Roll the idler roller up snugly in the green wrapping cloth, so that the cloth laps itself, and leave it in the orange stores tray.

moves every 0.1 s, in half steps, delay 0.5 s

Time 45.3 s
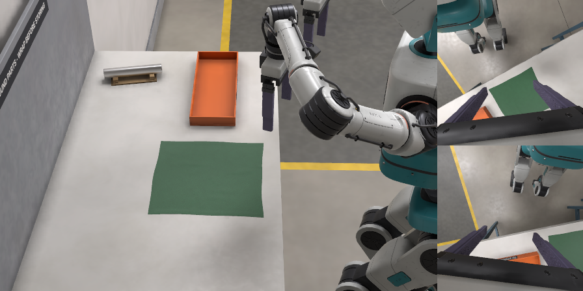C540 R561767680500600500461500408128e621711724 L529759589500600500461500408128e546705517

hold
B502500504
B506500514
B511500528
B517501542
R498500498 L498500498 B522501554
B526501563
R498500498 L500500498 B528502569
B530502572
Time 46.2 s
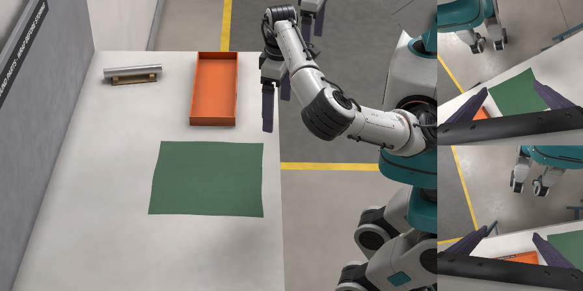C540 R558767678500600500464500407128e618711724 L528759586500600500464500407128e547705516

B530502572
B529502570
B526502565
B523501557
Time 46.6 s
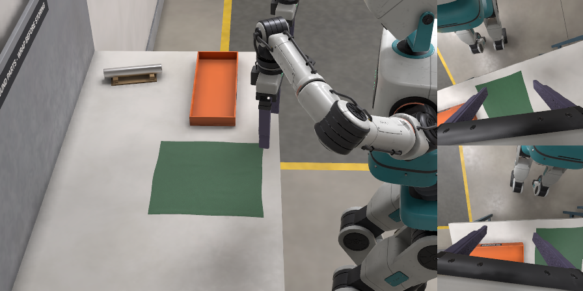C540 R536767666500600500480500402128e590711722 L522759571500600500480500402128e553705505

B519501546
B514501534
R500500502 B508500521
R502500502 L500500502
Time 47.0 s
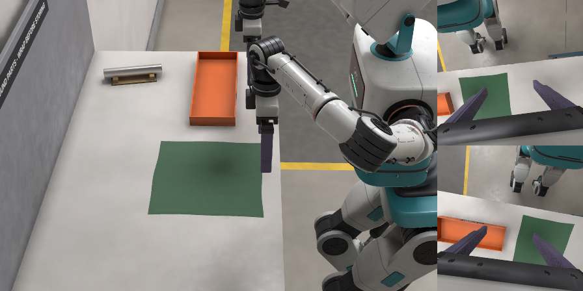C540 R512767646500600500502500400128e552711712 L519759550500600500502500400128e563705492

R502500504
hold
hold
hold
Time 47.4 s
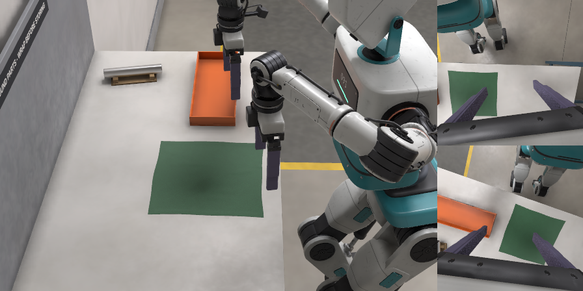C540 R500767632500600500515500401128e529711701 L519759537500600500515500401128e572705485

hold
R494502506500506502460 L500502500500506500460
R489504513500512502460 L500506500500514500460
R479508523498524504460 L500510502500526500460
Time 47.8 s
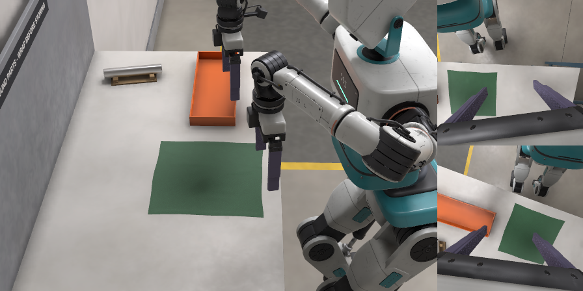C540 R500767632500600500515500401128e527711701 L520759537500600500515500401128e572705485

R467512533498536506500 L502514504500538500460
R456514546496548510461 L502520504500552500460
R448518556494558510500 L502524504500562500460e494516494
R443520563493564512500 L502526504500568500460e494516494
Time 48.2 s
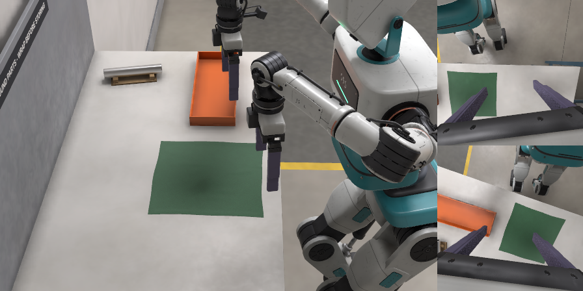C540 R499767633499600500512500401128e527711701 L519760537500600500512500401128e572705485

R441520563493566512500 L502528506500570500460e492518492
R441518563491566512500 L500528504500570500474e490520492
R439520563489566513500 L502528504500570500500e492520494
R439520565488566511500 L502526504500570500500e492520494
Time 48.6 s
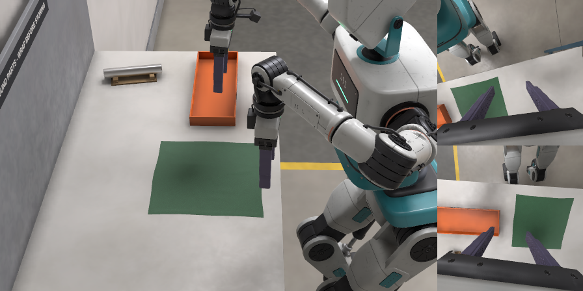C540 R491770641494600499482498402088e530713706 L520763538500600500479500402088e571708484

R441520565486564511500 L502526504500570500500e492520494
R441520563485564513500 L502528504500570500500e492518494
R441520565483564513500 L502526506500570500500
R441518565480564511500 L502526506500570500500
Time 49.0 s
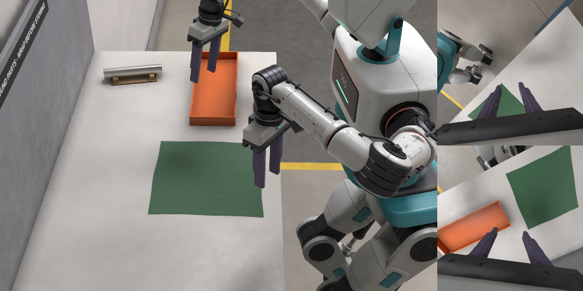C540 R478774655484599497437488423070e534717714 L520769539500600500433500426042e569712483

R441520565480564511500 L502528504500570500500
R441520563478564511500e511512512 L502526504500570500500
R441520563476562511500 L502526504500570500500e498514496
R441516563474562511500 L500526504502570500500e498514496
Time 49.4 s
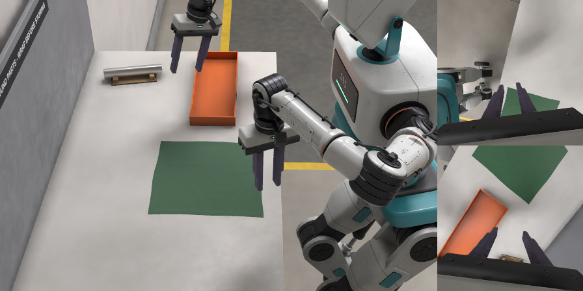C540 R465778669475597496410475464070e538722720 L521775540500600500404500470034e567716481

R441518565472562509500 L502526504500570500500e496516496
R439518563472560509500 L502526506500570502500e494518496
R441520563470560511500 L502526506500572502500e494518498
R441520563468560511500 L502528504500570500500e494518498
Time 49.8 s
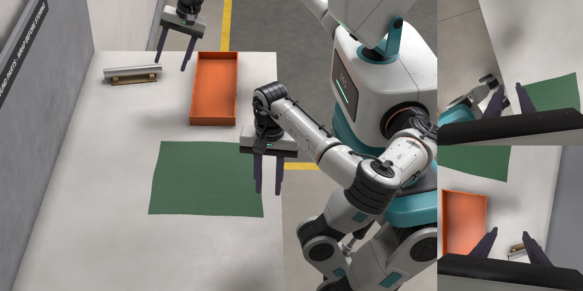C540 R452783683466594495407467515070e540726723 L521781541500600500403500523034e565721480

R441518565468558509500 L502528504500570500500e494518498
R441516561468556509500 L502526504500570500500e496514498
R444516557468552509500 L502526504500566500500
R452514550472544507500 L502522504500556500500
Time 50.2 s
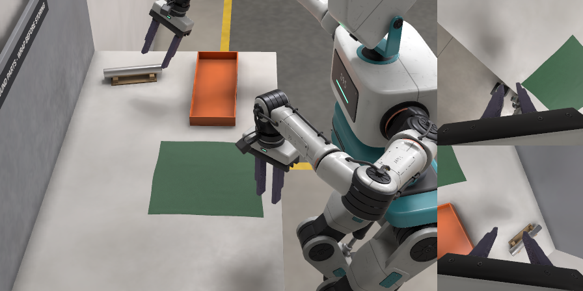C540 R439787697457590494427469561070e540729723 L521787542500600500428500570034e564724480

R462510538476536507500 L500516504500544500500
R475506525484524505500 L500510502500530500500
R485504515492514504500 L500506500500518500500
R492502506496506502500 L500504500500510500500
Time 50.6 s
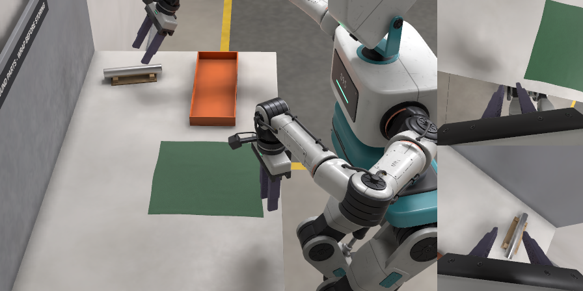C540 R426791711449586493463485592070e537733722 L522793542500600500473500596034e563728480

hold
hold
hold
R500512500502500500494
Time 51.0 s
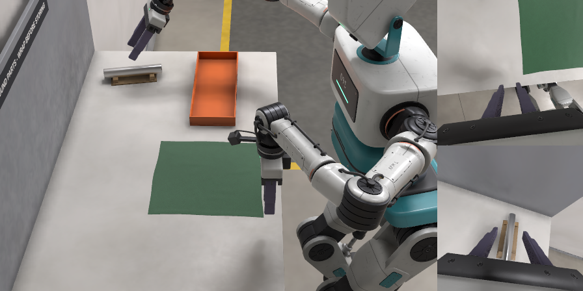C540 R419793718444582493486499599070e532736719 L522796543500600500503500600034e562730479

R498528500502498500500
R498554500
R496568500500496502500
R498564500
R498550500500500500486
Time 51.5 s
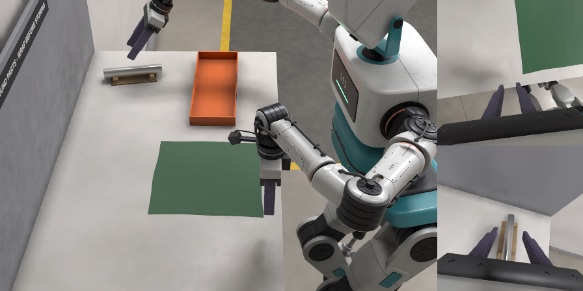C540 R419793719443582493488500599070e532736718 L522796543500600500506500600034e562731479

R500536500
R500526500
R500514500
hold
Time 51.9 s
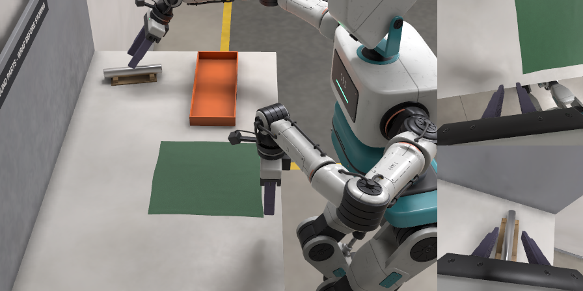C540 R418804719443582492486499599064e531741718 L522796543500600500505500600034e562731479

hold
R500500500500500500460
R500500500500500500460
R500500500500500500460
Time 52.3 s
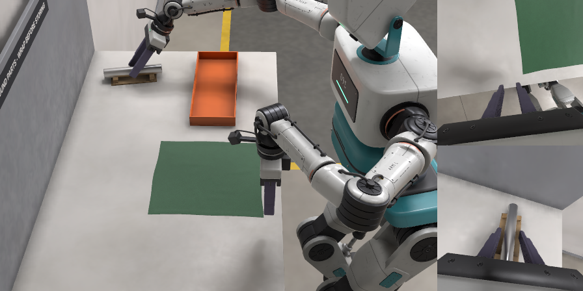C540 R418813719443582492486499599050e530744718 L522796543500600500505500600034e562731479

hold
hold
R500500500500500500468
hold
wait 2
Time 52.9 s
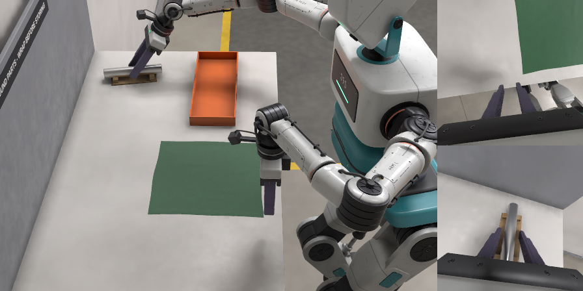C540 R418813719443582492486499599042e530745717 L522796543500600500505500600034e562731479

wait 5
R500484500
R502464498
R506432490500498502500
R515418475500494502500
R532438447500484500500
R546474418498472500500e535484528
R556494405498468500500e537490528
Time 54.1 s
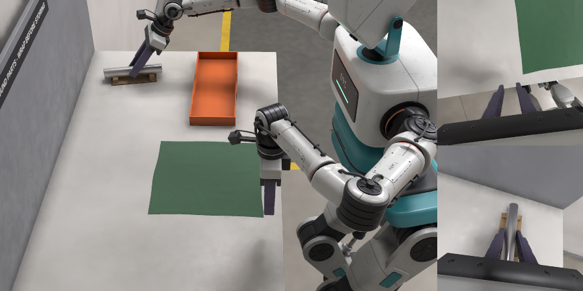C540 R418812719443582492486499599032e530744717 L522796543500600500505500600034e562731479

R558498401498468500500
R560500401500468500500
R560500401500468498500
R560500401498468498500
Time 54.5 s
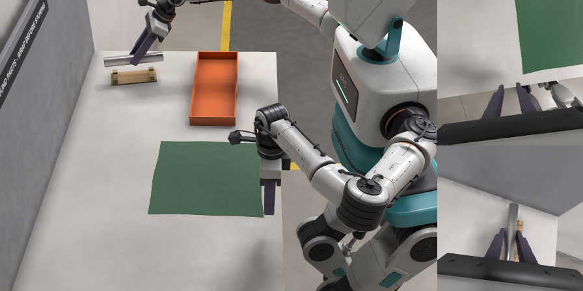C540 R422798713444582489480499598032e535738721 L522796543500600500505500600034e562731479

R558500401498468500500
R560502403498468500500
R560500403498468500500
R560498403500470500500e496492496
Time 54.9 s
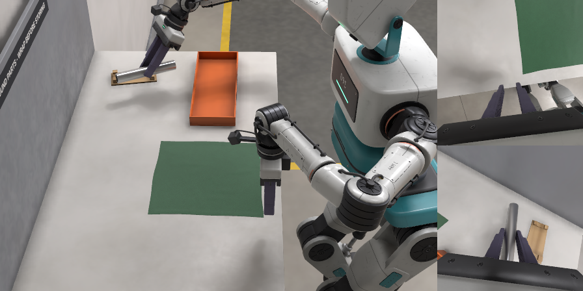C540 R434798692447582477458499591032e542737727 L522796543500600500505500600034e562731479

R560498403500470500500e488488491
R560498403500468498500e483492489
R560502405498468498500e479494485
R560502405498470500500
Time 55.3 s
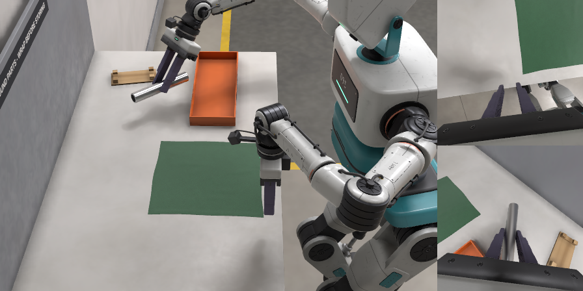C540 R447798671455582465438499578032e545738728 L522796543500600500505500600034e562731479

R560498405500470500500
R560498405500468500500
R562500405498468500500
R562500407498470500500e462490464
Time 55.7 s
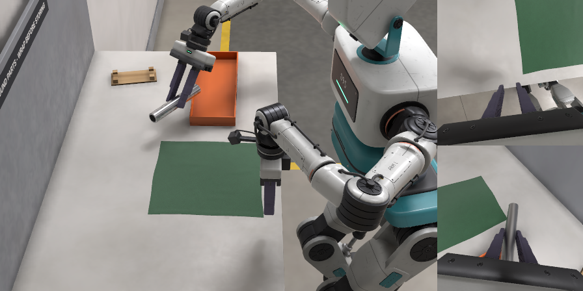C540 R460798650464582455421499562032e542737727 L522796543500600500505500600034e562731479

R560498407500470500500e460486460
R560498407500470498500e456488450
R560504409498470498500e458496450
R551522424498474500500e462504452
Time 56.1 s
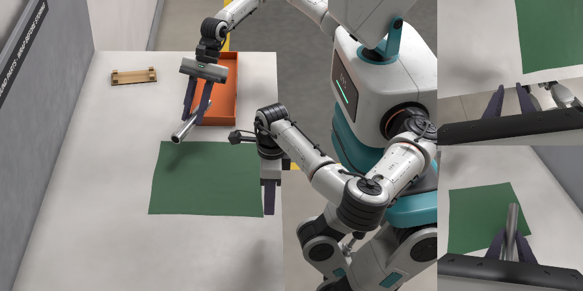C540 R473799629476582448409499542032e536735722 L522796543500600500505500600034e562731479

R539540442498480500500
R521544467500490500500
R508538490
R502520500
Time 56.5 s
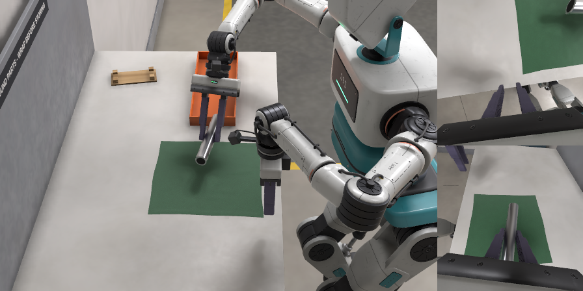C540 R486799608489582444402500520032e527733712 L522796543500600500505500600034e562731480

R500506502498500500500
hold
hold
R498506500
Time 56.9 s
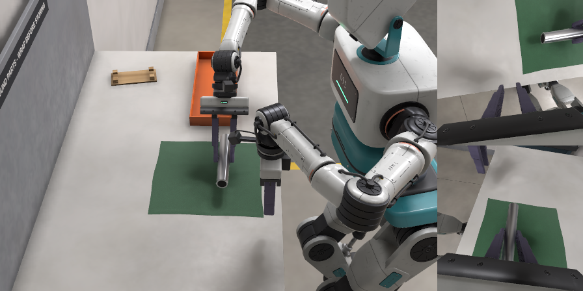C540 R495806595497582443400500505032e520735703 L522796543500600500505500600034e562731479

R496518500
R496524500
R496524500
R498520500
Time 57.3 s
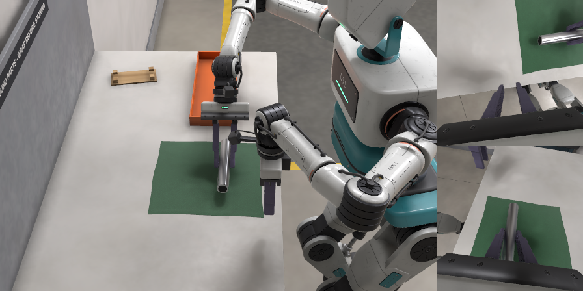C540 R495809595497582443400500505032e520736703 L522796543500600500505500600034e562731479

R500514500500500502515
R500506500
hold
hold
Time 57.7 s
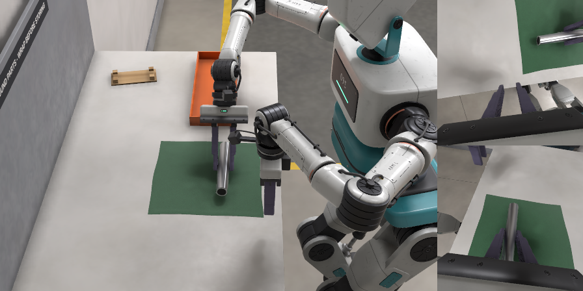C540 R494813595497582442400500505032e519738703 L522796543500600500505500600034e562731479

hold
hold
hold
hold
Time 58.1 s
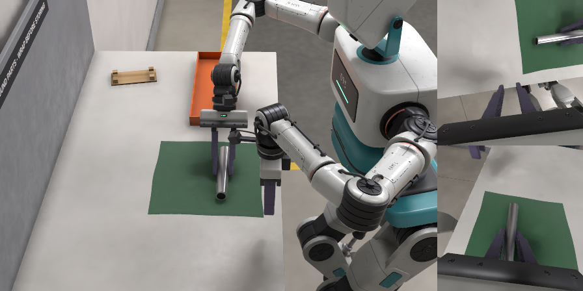C540 R494816595497582443400499505032e519739702 L522796543500600500505500600034e562731479

R500484500 L500500502
R500464500502500500487 L500502504
R504444504502498502500 L500506508
R510438510504492504500e510464508 L498510510
R519458519513476513500 L499514514
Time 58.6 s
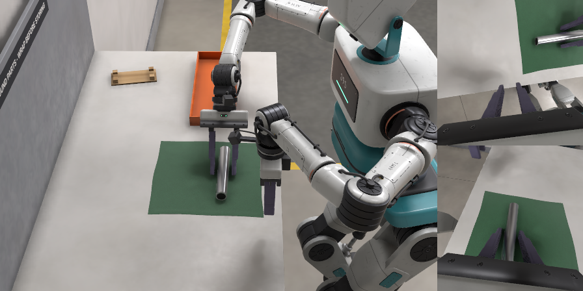C540 R494816595497582443400499505047e519740702 L522796543500600500505500600034e562731479

R527488529519460523500 L497516518
R534504537523450527500 L495520522
R536506542525446527500 L495522526
R540506542527442525500 L497524528502500500500
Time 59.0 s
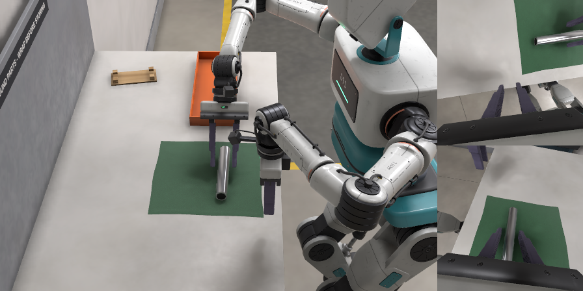C540 R494807596496582443400498504046e519737703 L522797544500600500505500600034e561731480

R540506542527440523500 L495524528
R540506542527440519500e500476490 L495524528e479502521
R540506544527438515500e499478488 L495524530
R542506544527438513500e497484486 L495524528
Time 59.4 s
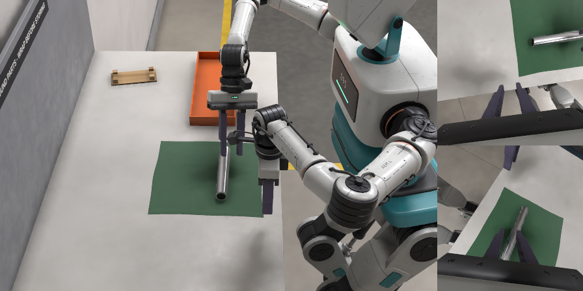C540 R500804602497589455406483472034e521731704 L521801549500600499505501600034e557732482

R540504542527438511500e497480486 L497524526
R540504542526438507500 L497520522
R538506540524442505500 L497516520
R530512533520452501500 L497514516
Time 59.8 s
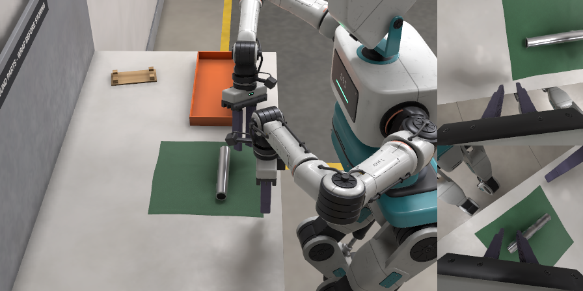C540 R509805612498596473432479430034e522727703 L520806555500600500505500600034e552733486

R521520523514464499500 L499510512
R513530513508480500500 L498506508500498500500
R506532506 L498504506
R500522500
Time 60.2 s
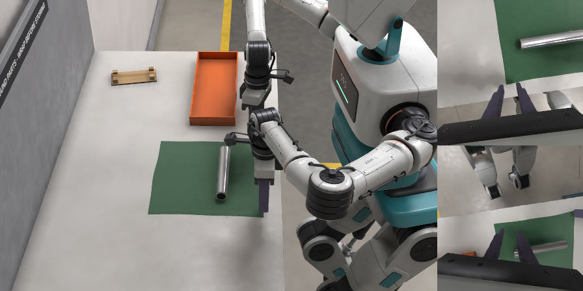C540 R518806621499600491473491404034e521723701 L520811560500600500505500600034e547735490

hold
hold
hold
R500508500 L502510500
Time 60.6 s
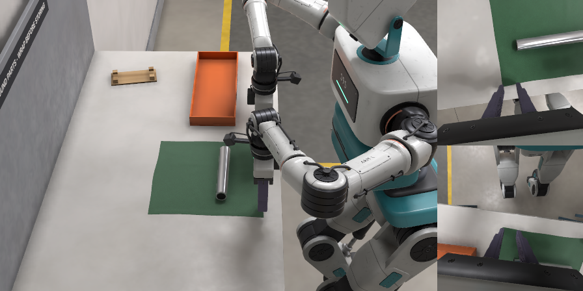C540 R522812626500600500495500400034e520724698 L519813563500600500505500600034e545736493

R500516500 L502518500
R502522500 L500522500500502500500
R502524500 L500522500
R500518500500500498500e496506496 L500520500
R498512500e498500496 L500514500
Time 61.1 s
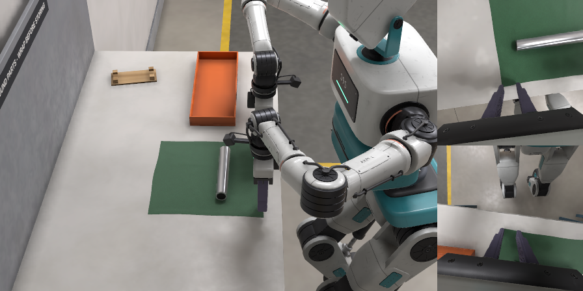C540 R522813626500600500495500400034e519725698 L519813563500600500505500600034e545736493

hold
hold
hold
R502504500500500500495 L500506500500500500495
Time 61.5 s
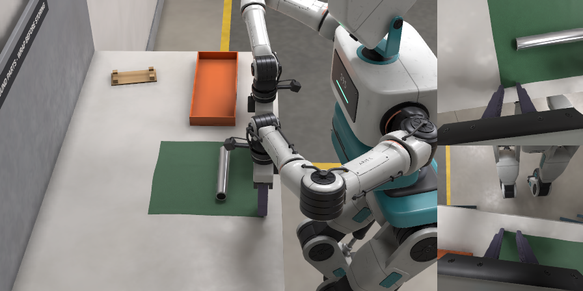C540 R522818626500600500495500400034e518727697 L519818563500600500505500600034e544738493

hold
hold
hold
hold
hold
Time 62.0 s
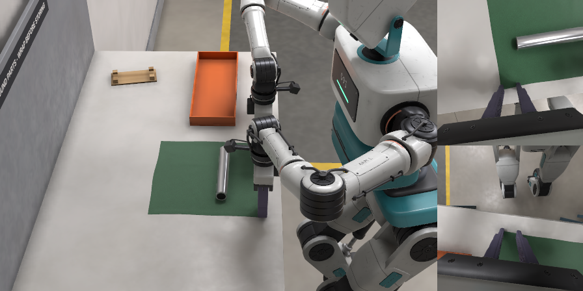C540 R522819626500600500495500400034e518727697 L519819563500600500505500600034e544739493

R500504500500500500496 L500506500500500500496
hold
R500504498500500498494 L500506502500500500493
R500504496 L500506504
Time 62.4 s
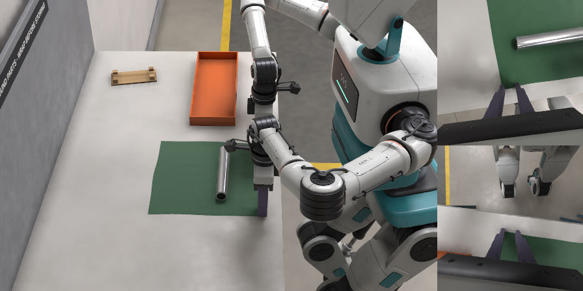C540 R522819625500600500495500400030e518727697 L519819563500600500505500600029e544739493

R500504496502500500492 L500506504500500498493
R500504494 L502506506
R502504494500500498495 L502506506500500500495
R502504494 L502506508
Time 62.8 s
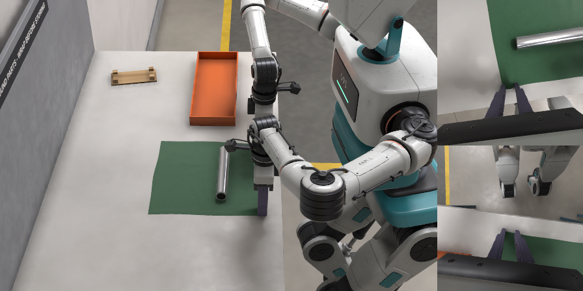C540 R522819625499600500495500400026e518727697 L519819563499600500506500600026e544739493

R502504494500500500495 L500506508500500498495
R500504492 L500506508
R500506492 L500506508
R500504492 L502506508
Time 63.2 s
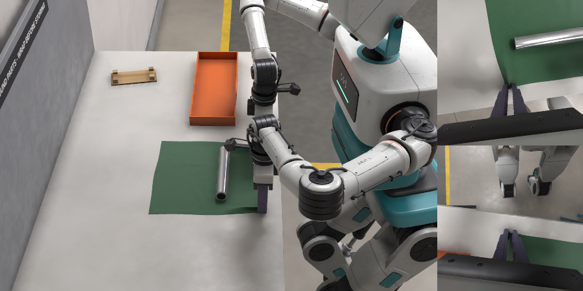C540 R522819624500600500495500400012e517727695 L519819564500600500506500600012e544739494

R500504494 L502506508
R500506494
hold
L500506502
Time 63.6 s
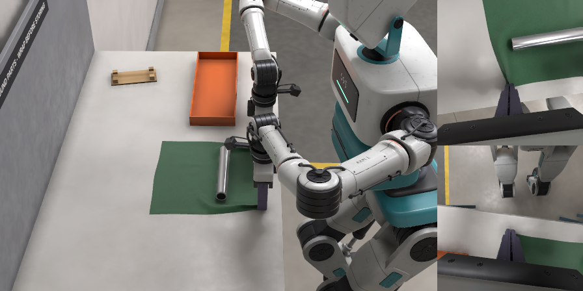C540 R522819623499600500495500400002e516727694 L519819566500600500505500600001e543739495

hold
hold
hold
R498496498 L496498502
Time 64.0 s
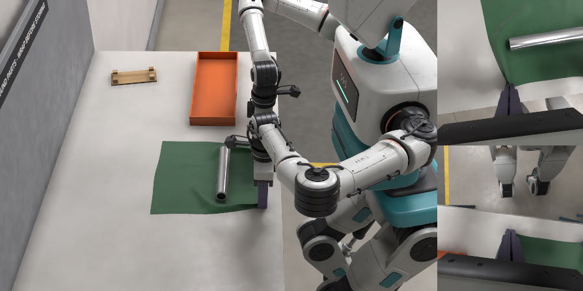C540 R522819622500600500495500400002e516727692 L520819567500600500505500600001e542739496

R494486498 L492488502
R486478499 L486478503
R480472501 L480472501
R466468502 L466468502
R452466502 L452464502e491478518
R440472503 L440470503
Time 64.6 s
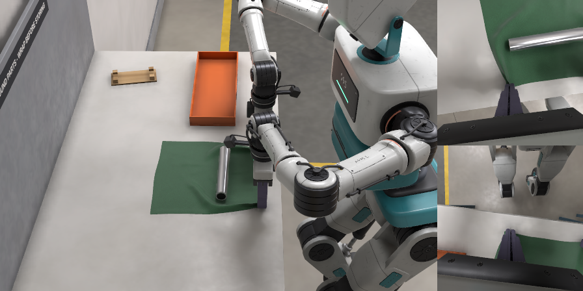C540 R521818621500600500495500400002e516727692 L519818567500600500506500600001e542739497

R434480505 L434480503
R436490503e498500494 L436490503
R442498503e496502492 L440496505
R452502502e496502492 L450502504
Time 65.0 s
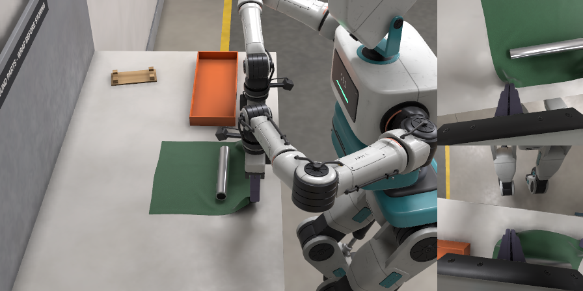C540 R515812621500600500495500400002e517725694 L513812568500600500505500600001e541737498

R460506504 L460506502
R470506501 L470508499
R478506501500500500534 L478506501500500502534
L488502501
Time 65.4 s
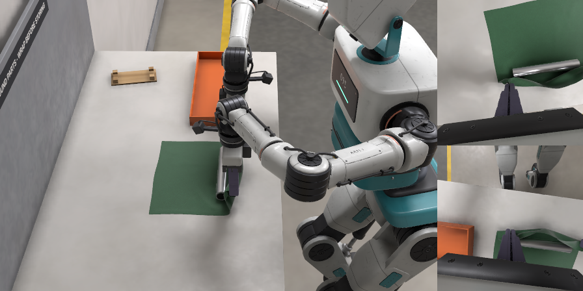C540 R502808622501600500495500400002e517725694 L499808568501600500505500600001e538735503

hold
R500500500
hold
hold
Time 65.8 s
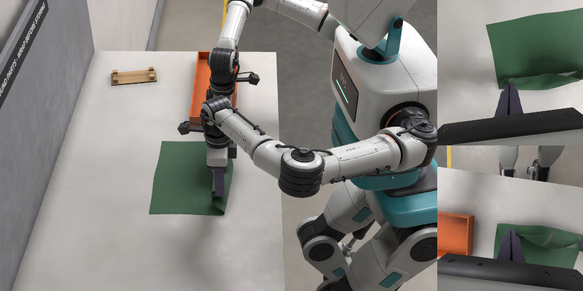C540 R494809623500600500495500400002e516726693 L491809569501600500505500600001e535736508

hold
hold
hold
hold
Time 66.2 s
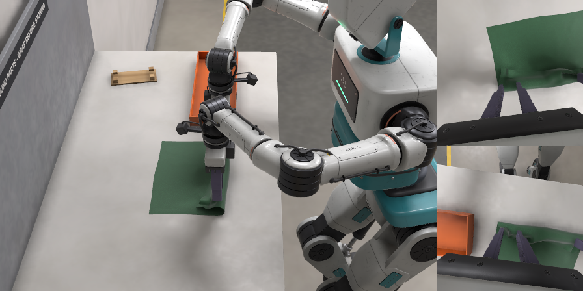C540 R493809623500600500495500400036e516726692 L490809569500600500506500600035e535736508

hold
R490496508 L494498496
R481488517500502500534 L486492491
R477474521498504500500 L481484489
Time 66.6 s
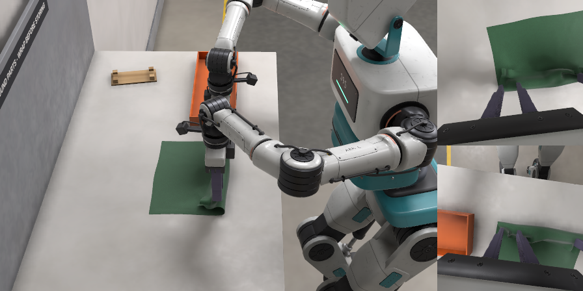C540 R493809623500600500495500400036e516726692 L490809569500600500505500600035e535736508

R481462523496508500500 L481476489500500502540
R483468529492524500500 L486474499500500510540
R483484533486540499500 L491478512501500518540
R484490541480552497500 L495488528501500530540e511478487
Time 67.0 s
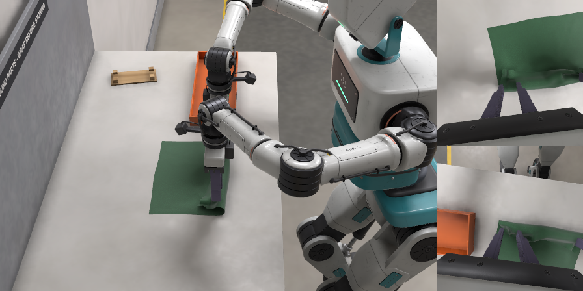C540 R492808624500600500495500400036e516726693 L489809568500600500505500600035e535736508

R482490549476560493500e545514570 L498496538502498540540
R480490551476562491500 L502498546502498546534
R478490549475560489500 L500498550502500550500
R480492549475560485500 L500498552502500552500
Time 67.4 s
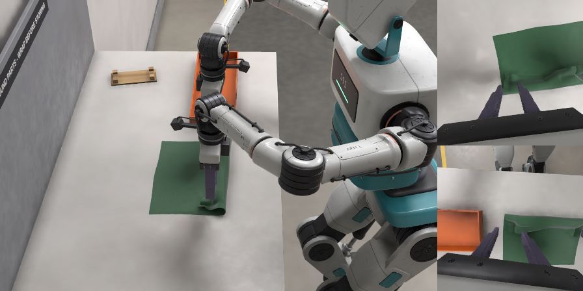C540 R488802630500600495481495402070e519725699 L486804567495600501505500600053e535734508

R480490551475560483500 L502496552502500552500
R480488551475558479500 L502494554502500550500
R480488551475558477500 L502492552504500550500
R480490549477556475500 L502492546504500546500
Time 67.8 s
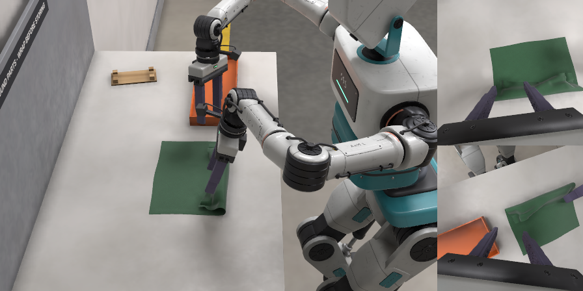C540 R483800640499597478440481422070e528728713 L486803576465594501505500600075e537730506

R482488545477550475500 L502494540502500540500
R484490539481542477500e523506515 L501500532501500530500
R487492533485532481500e514504509 L503506522501500522500
R491494520489522486500e508504506 L502516510501500512500
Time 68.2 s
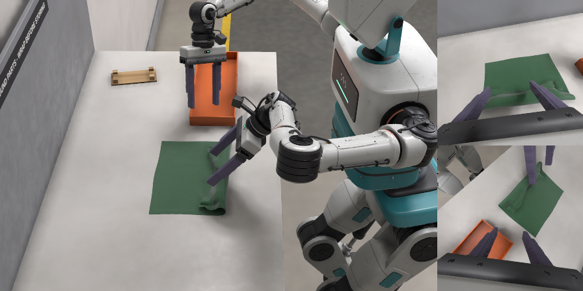C540 R479797651498591459410481460070e538734724 L486802587432573503505501600109e534730512

R495498512494514492500e506502504 L500518502
L500512500
hold
hold
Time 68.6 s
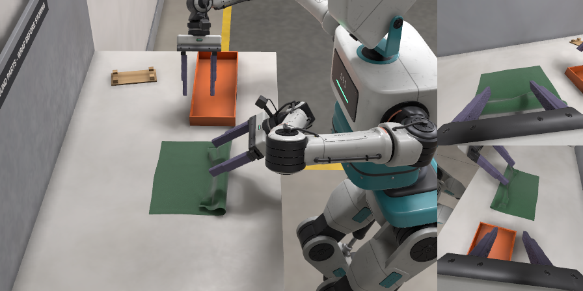C540 R475795660497584446400495497070e545737728 L487801596415553504505500600109e529736524

R500500500 L500508500
L500516500500502500500
L502522500
L502524498500500498500
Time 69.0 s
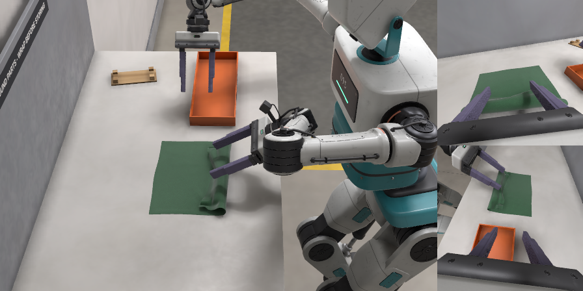C540 R474795663497582443400500506070e546738729 L487804596413550504505500600109e527739528

L504520500
L504514500
L496508500500500502500
L484508501500500502500
L464512502500502504500
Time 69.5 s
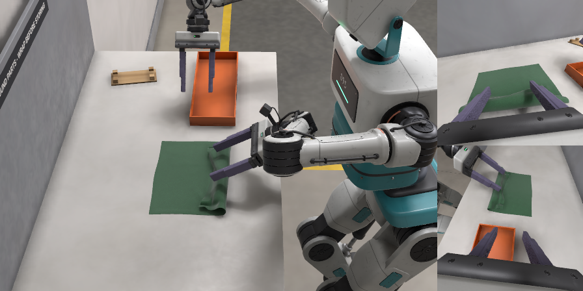C540 R474794663497582443400500505070e546738729 L487807596413550505506500600109e527741528

L448516502500502508500
L440516503500500510500
L436516505500500510500
L434516505500500510500
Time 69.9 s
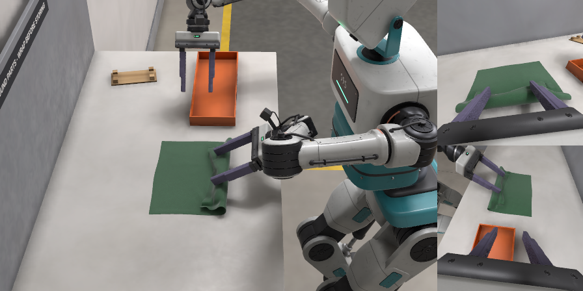C540 R474794663497582443400500505070e546738729 L487810596413549505505500600109e527743528

L434514505500500510500
L432514503500502508500
L430514503500502510500
L432512503500500510500
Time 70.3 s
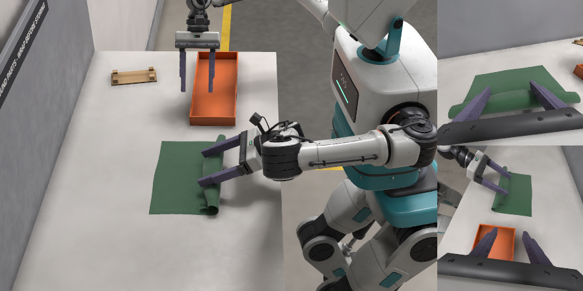C540 R474794663497582443400500505070e546738729 L477812597410544505506500600109e527745529

L434510505500500510500e499516520
L434508505501502512500e499516522
L440506505500502510500
L456506502500500508500
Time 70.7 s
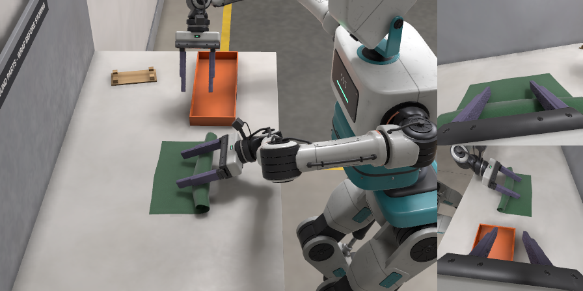C540 R475794663497582443400500505070e546738729 L462814598407537505506500600109e527748531

L472502501
L484492501
L492482500
L506476500
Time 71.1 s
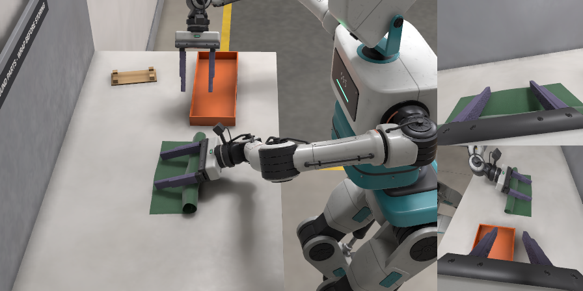C540 R474794663497582443400500505070e546737729 L447815599405530505506500600109e526752535

L526480499500500500500
L548480498500500490500
L564478497499500478500
Re500502500 L572476495499500472500e505440472
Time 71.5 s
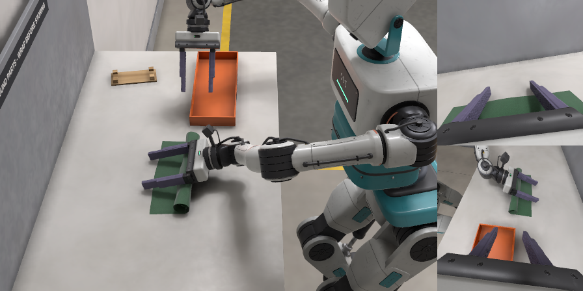C540 R474795663497582443400500505070e546737729 L440815599404527505506500600109e526753537

L572478497499500472500
L558484497499500478500
L538490498499500484500
L518496499
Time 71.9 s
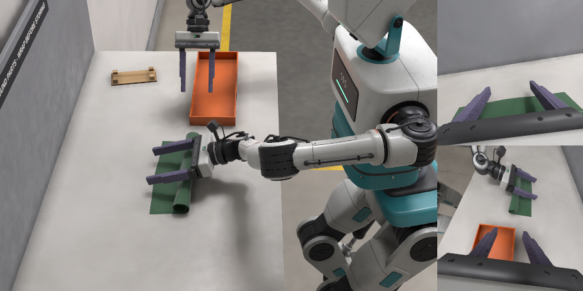C540 R474795663497582443400500505070e546737729 L446810599405530506506500600109e526749534

hold
hold
hold
hold
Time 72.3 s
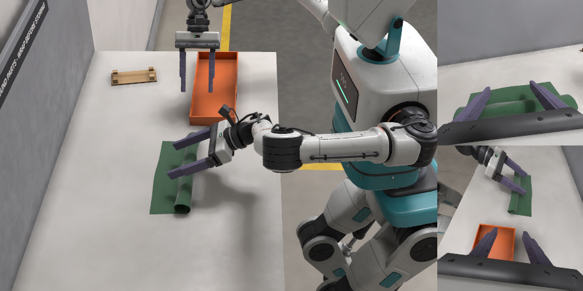C540 R474794663497582443400500505070e546738729 L460805598412547506506500600109e527738528

hold
hold
hold
L512502499
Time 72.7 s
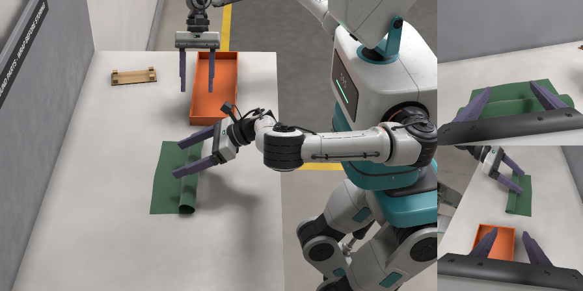C540 R474794663497582443400500505070e546738729 L462805598414550506506500600109e528737528

L522506497498498500500
L528516497
L528522499
L520520499
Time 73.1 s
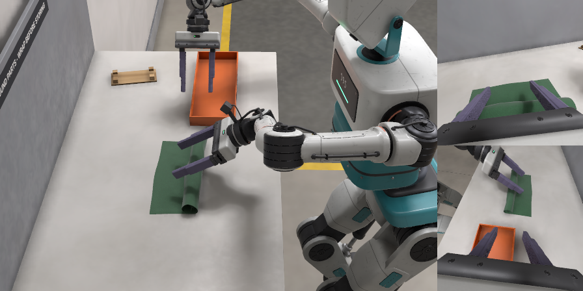C540 R474794663497582443400500505070e546738729 L462805598414550506506500600109e528737528

L510514500
L496510502
L484510501500500502500
L466512502500500506500
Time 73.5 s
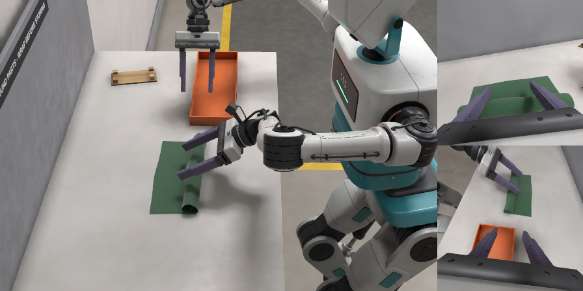C540 R474794663497582443400500505070e546738729 L466806597413550504505501600109e527737528

L450516502500500508500
L438516503500500508500
L434516503500500508500
L434514503500500510500
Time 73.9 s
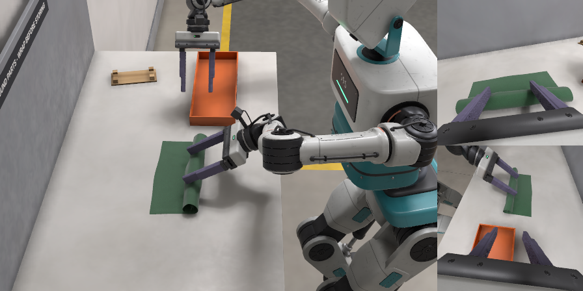C540 R474794663497582443400500505070e546738729 L468809597413550504505501600109e527740529

Re500500500 L434514503500500510500e497522522
L432514503500502510500e497520526
L430512503501502512500
L430508503501500512500
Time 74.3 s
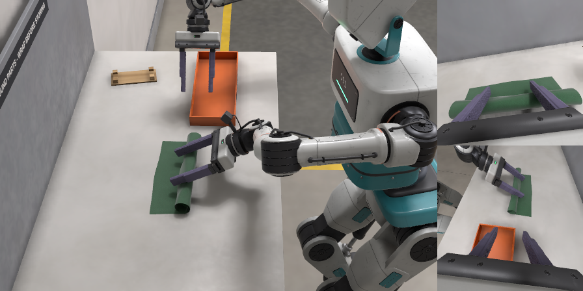C540 R474794663497582443400500505070e546738729 L458812598410544504505500600109e527743531

L432508503500500510500
L434506503500502510500
L440504503500502510500
L454504502500500508500
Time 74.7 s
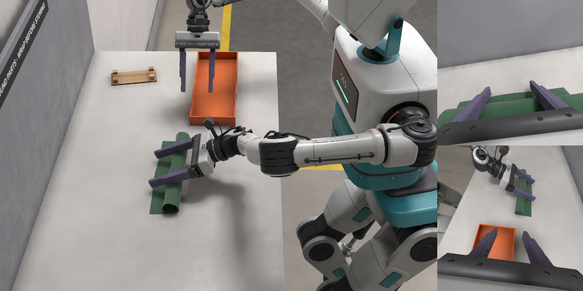C540 R474795663497582443400500505070e546738729 L444814599407538504505500600109e526748536

L472504501500500506500
L484494501e502516502
L490484500e502506492
L494484498e500500494
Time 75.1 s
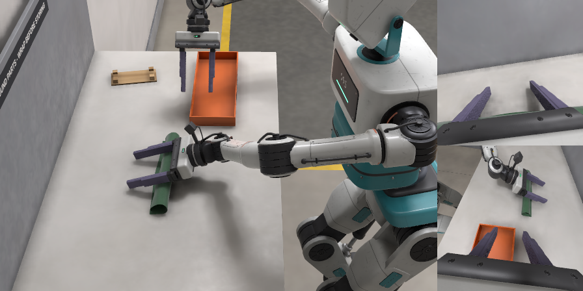C540 R474794663497582443400500505070e546738729 L429815600405530505505500600109e526755542

Le500500496
hold
hold
hold
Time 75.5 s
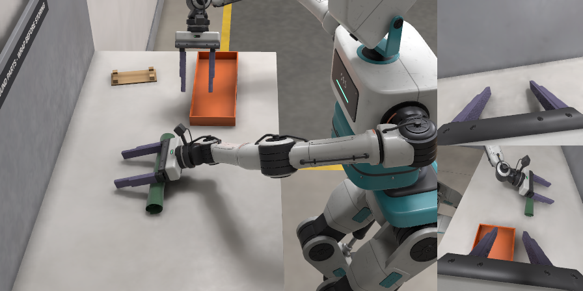C540 R474795663497582443400500505070e546738729 L422814600404527505505500600109e527759545

hold
R498500490 L502486500
R491502476502500500500 L508470496
R484502455506500500500 L519458473500500494500
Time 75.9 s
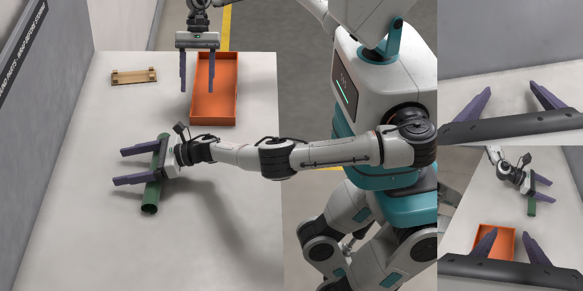C540 R474795663497582443400500505070e546738729 L421812600404526505505500600109e527759544

R477504437508500498500 L530456449500500490500
R473504425508500500500 L537466426499500486500
R470504421508500500500 L542480416499500482500
R470504419510500500500 L544484410499500480500e524438413
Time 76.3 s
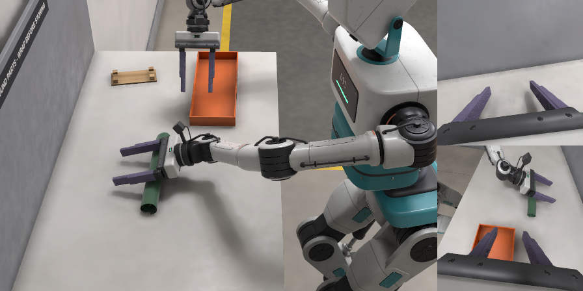C540 R474794662497582443400500505070e546738729 L421811600404526505505500600109e526758544

R470504419510502502500 L544484408499500480500
R470504419508502502500 L544486406497500480500
R470502419508500500500e451480426 L546488408497500480500
R468502419508500500500 L546486408499500480500
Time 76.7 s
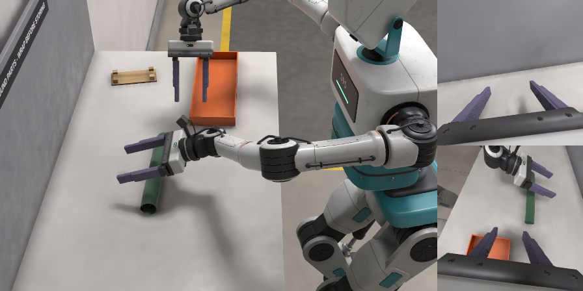C540 R469795649498585447400500505070e536735722 L427803590406532505505500600109e527747530

R468502419510500502500 L546486406499500478500
R470504421510500502500 L546486406499500478500
R470504421508500502500 L546486408499500480500e565472437
R473504423508502500500 L544486410499500480500e567492435
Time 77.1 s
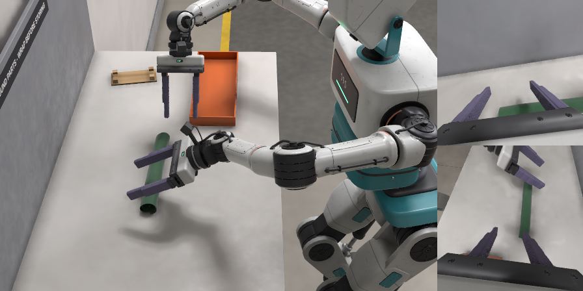C540 R463796632498588453400501506070e524731709 L437799570411545504505500600109e534735511

R475504429508502500500 L542486416499500482500e564500443
R480502449504500502500 L531488437499500486500e546496464
R487502471502500502500 L520494461500500490500
R491500488 L509498482
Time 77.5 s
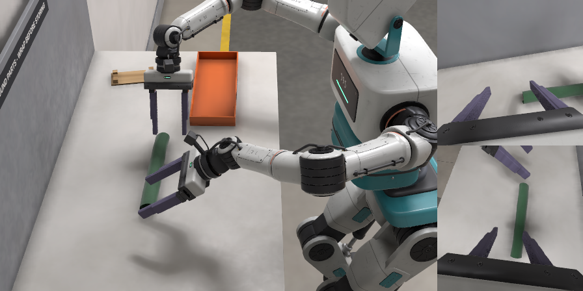C540 R456797614499592460400501505070e514728690 L446795550419558504505500600109e546725495

R498500496
hold
hold
R492510502
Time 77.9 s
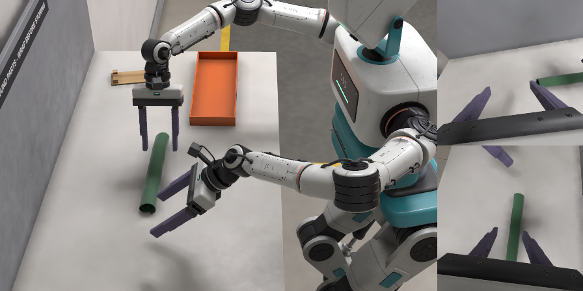C540 R451798599499594465400501505070e509730671 L455792532426567504506500600109e559723483

R486526503502500502500
R482548503 L500500500
R484564503500500500488
R490562502500500500500
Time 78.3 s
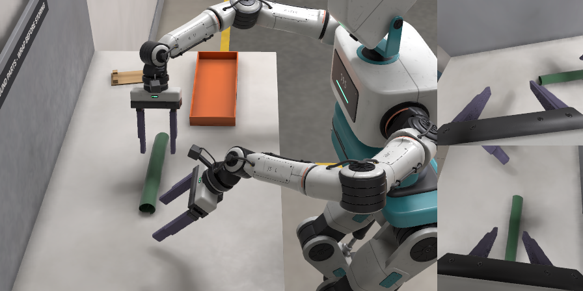C540 R450798598499594465400501506070e509730669 L456792530428569504506500600109e561723482

R496552502
R498538500
R500526500
R500512500
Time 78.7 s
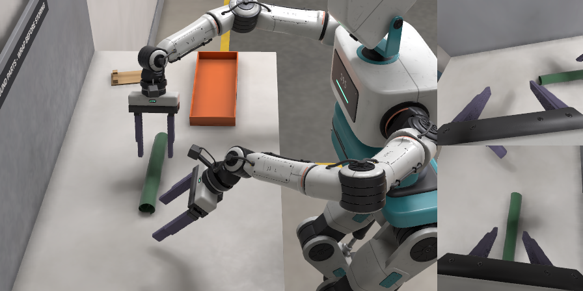C540 R448803598498594466400500506070e508733667 L456792530428569504506500600109e561723482

hold
hold
R500500500500500500460
R500500500500500500460
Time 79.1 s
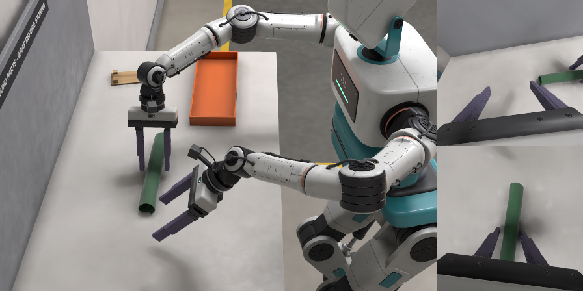C540 R446815599498594466400500506058e508740665 L456792530428569504506500600109e561723482

R500500500500500500460
hold
R500500500500500500460
R500500498500500500490
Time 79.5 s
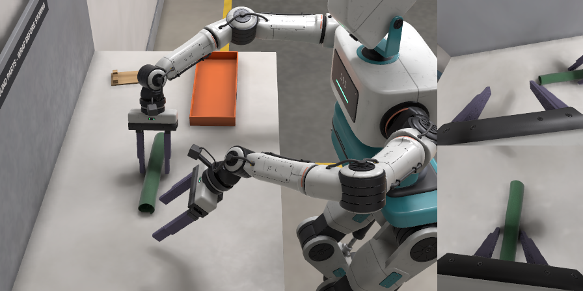C540 R446816599498594466400500506058e507741666 L456792530428569504506500600109e561723482

R500500498500500500490
R500500500500500500490
hold
hold
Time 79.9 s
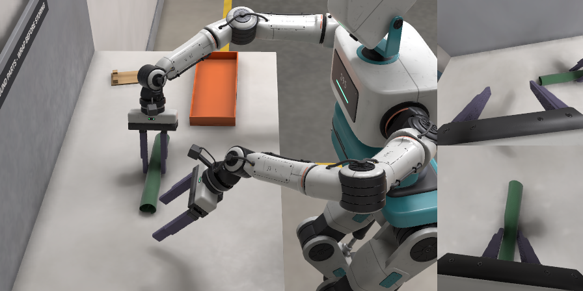C540 R446816599498594466400500506036e507741666 L456792530428569504506500600109e561723482

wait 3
R500484500
R500462500
R502428502
R505408512e509446516
R514422543
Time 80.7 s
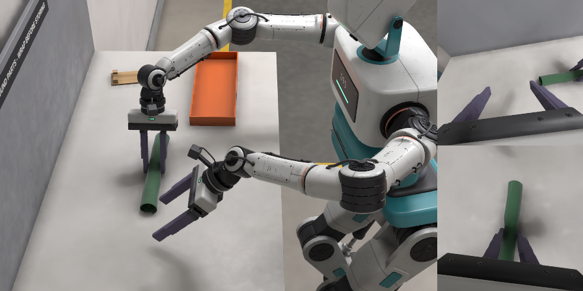C540 R446816599498594466400500506036e507741665 L456792530428569504506500600109e561723482

R526452579
R532478597
R537492600
R539498602500498498500
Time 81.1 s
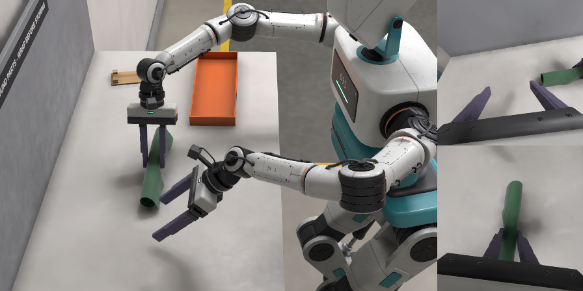C540 R447809599498594466400500506036e508737666 L456792530428569504506500600109e561723482

R537500604
R537498602e548496584
R537500602
R537498602
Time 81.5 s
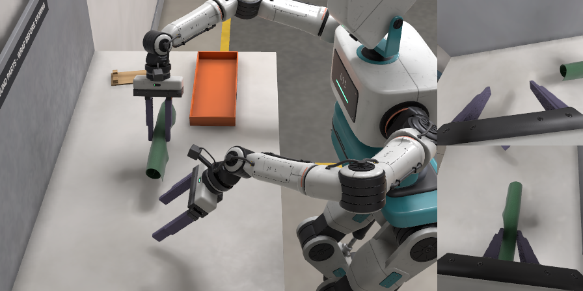C540 R451797613497594466400499506036e512728682 L456792530428569504506500600109e561723482

R537500602
R537498602
R535498603500498500500
R535498603
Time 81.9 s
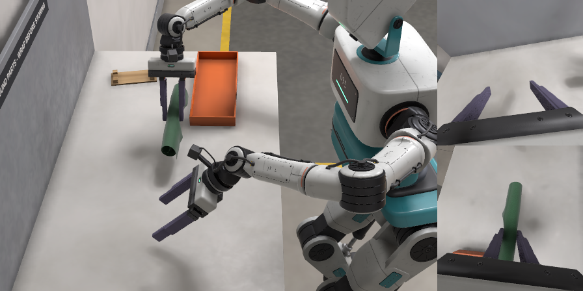C540 R459797636498594466400500505036e521727703 L456792530428569504506500600109e561723482

R537500602e560514545
R537500602
R537500600
R534506597
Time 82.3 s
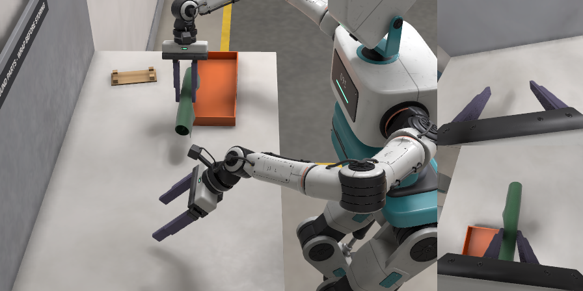C540 R467797658498594466400500505036e534730719 L456792530428569504506500600109e561723482

R530512589
R518522553
R507530520
R502522502
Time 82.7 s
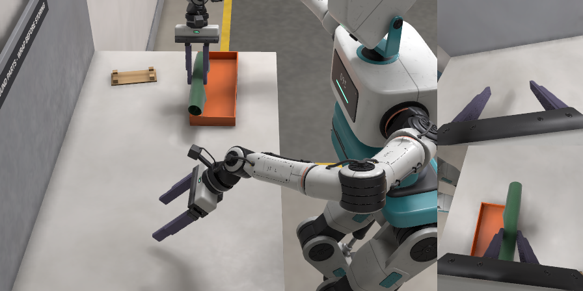C540 R475797681498594465400499504036e547734729 L456792530428569504506500600109e561723482

R500508498
hold
hold
hold
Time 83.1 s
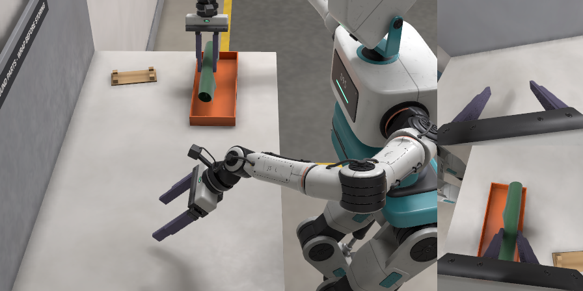C540 R482800698498594465400499504036e557740735 L456792530428569504506500600109e561723482

hold
R500514500
R502528500498498498500
R514534499
R526530499500500500500
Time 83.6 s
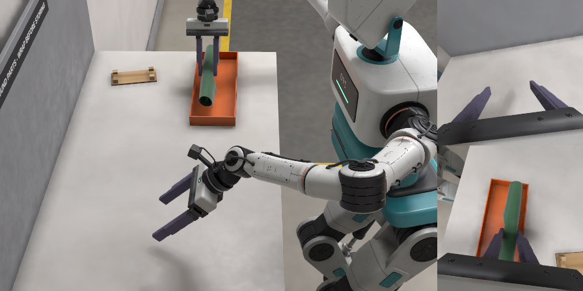C540 R482804698498594466400500504036e557740735 L456792530428569504506500600109e561723482

R534528498
R536524498
R526520499
R514516499500500500519
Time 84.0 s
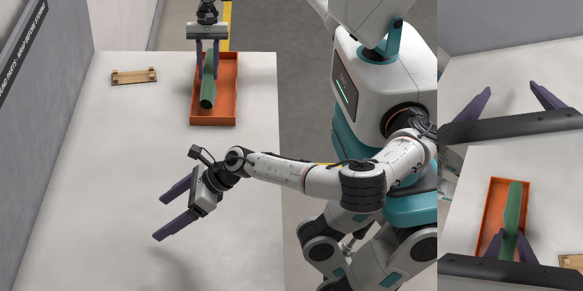C540 R482808698499594465400501503036e556741735 L456792530428569504506500600109e561723482

R506510500
R502502500
hold
hold
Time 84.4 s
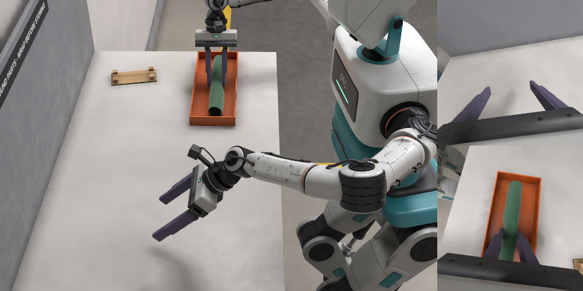C540 R489814698499594465400500504036e562744737 L456792530428569504506500600109e561723482

hold
hold
R500488500
R500472500
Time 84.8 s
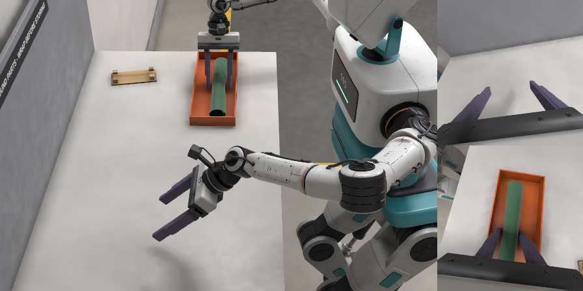C540 R490815698499594466400500504055e564745737 L456792530428569504506500600109e561723482

R500448500
R500428500
R500418500
R500412500
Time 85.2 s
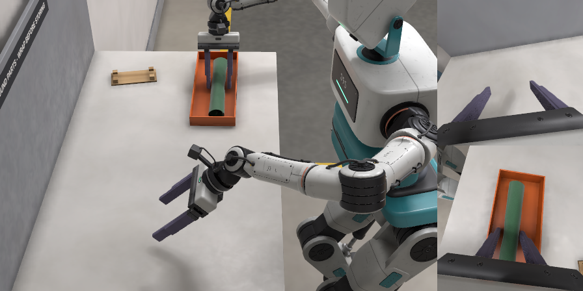C540 R490815698499594466400500504055e564745737 L456792530428569504506500600109e561723482

R500414500
R500422500
R500442500
R500464500
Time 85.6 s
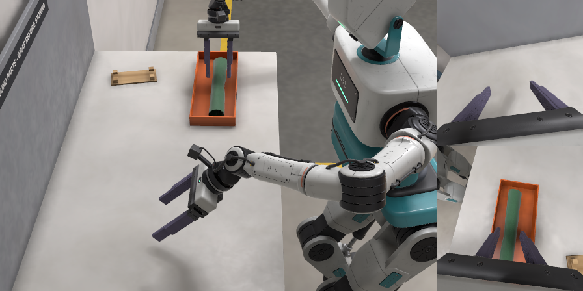C540 R490803698498594466400500504055e565744737 L456792530428569504506500600109e561723482

R498484500
hold
hold
hold
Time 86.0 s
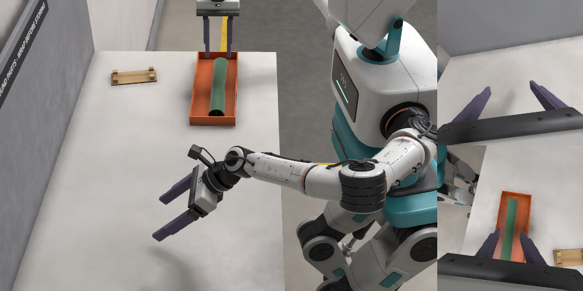C540 R490785698498594466400500504055e563741737 L456792530428569504506500600109e561723482

hold
hold
hold
hold
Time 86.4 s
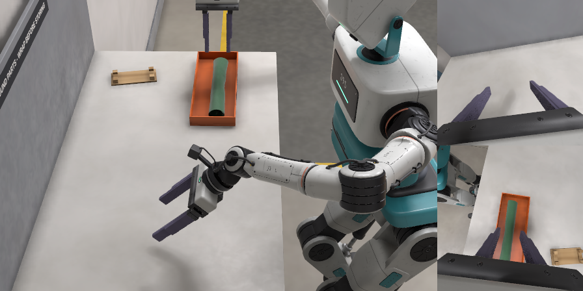C540 R490782698499594466400500504055e561740736 L456792530428569504506500600109e561723482

hold
hold
hold
hold
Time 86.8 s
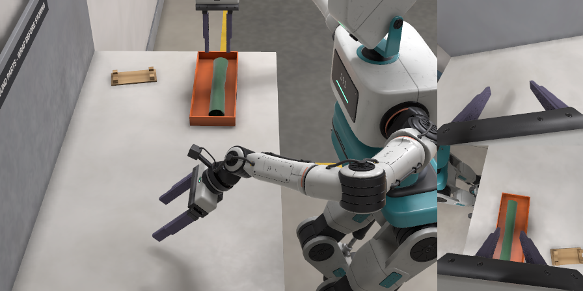C540 R490782698499594466400500504055e561740736 L456792530428569504506500600109e561723482

hold
hold
hold
hold
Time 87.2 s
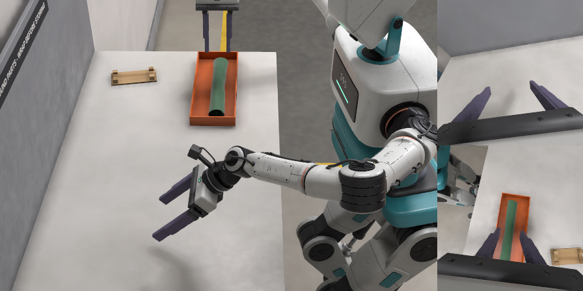C540 R490782698499594466400500504055e561740736 L456792530428569504506500600109e561723482

done
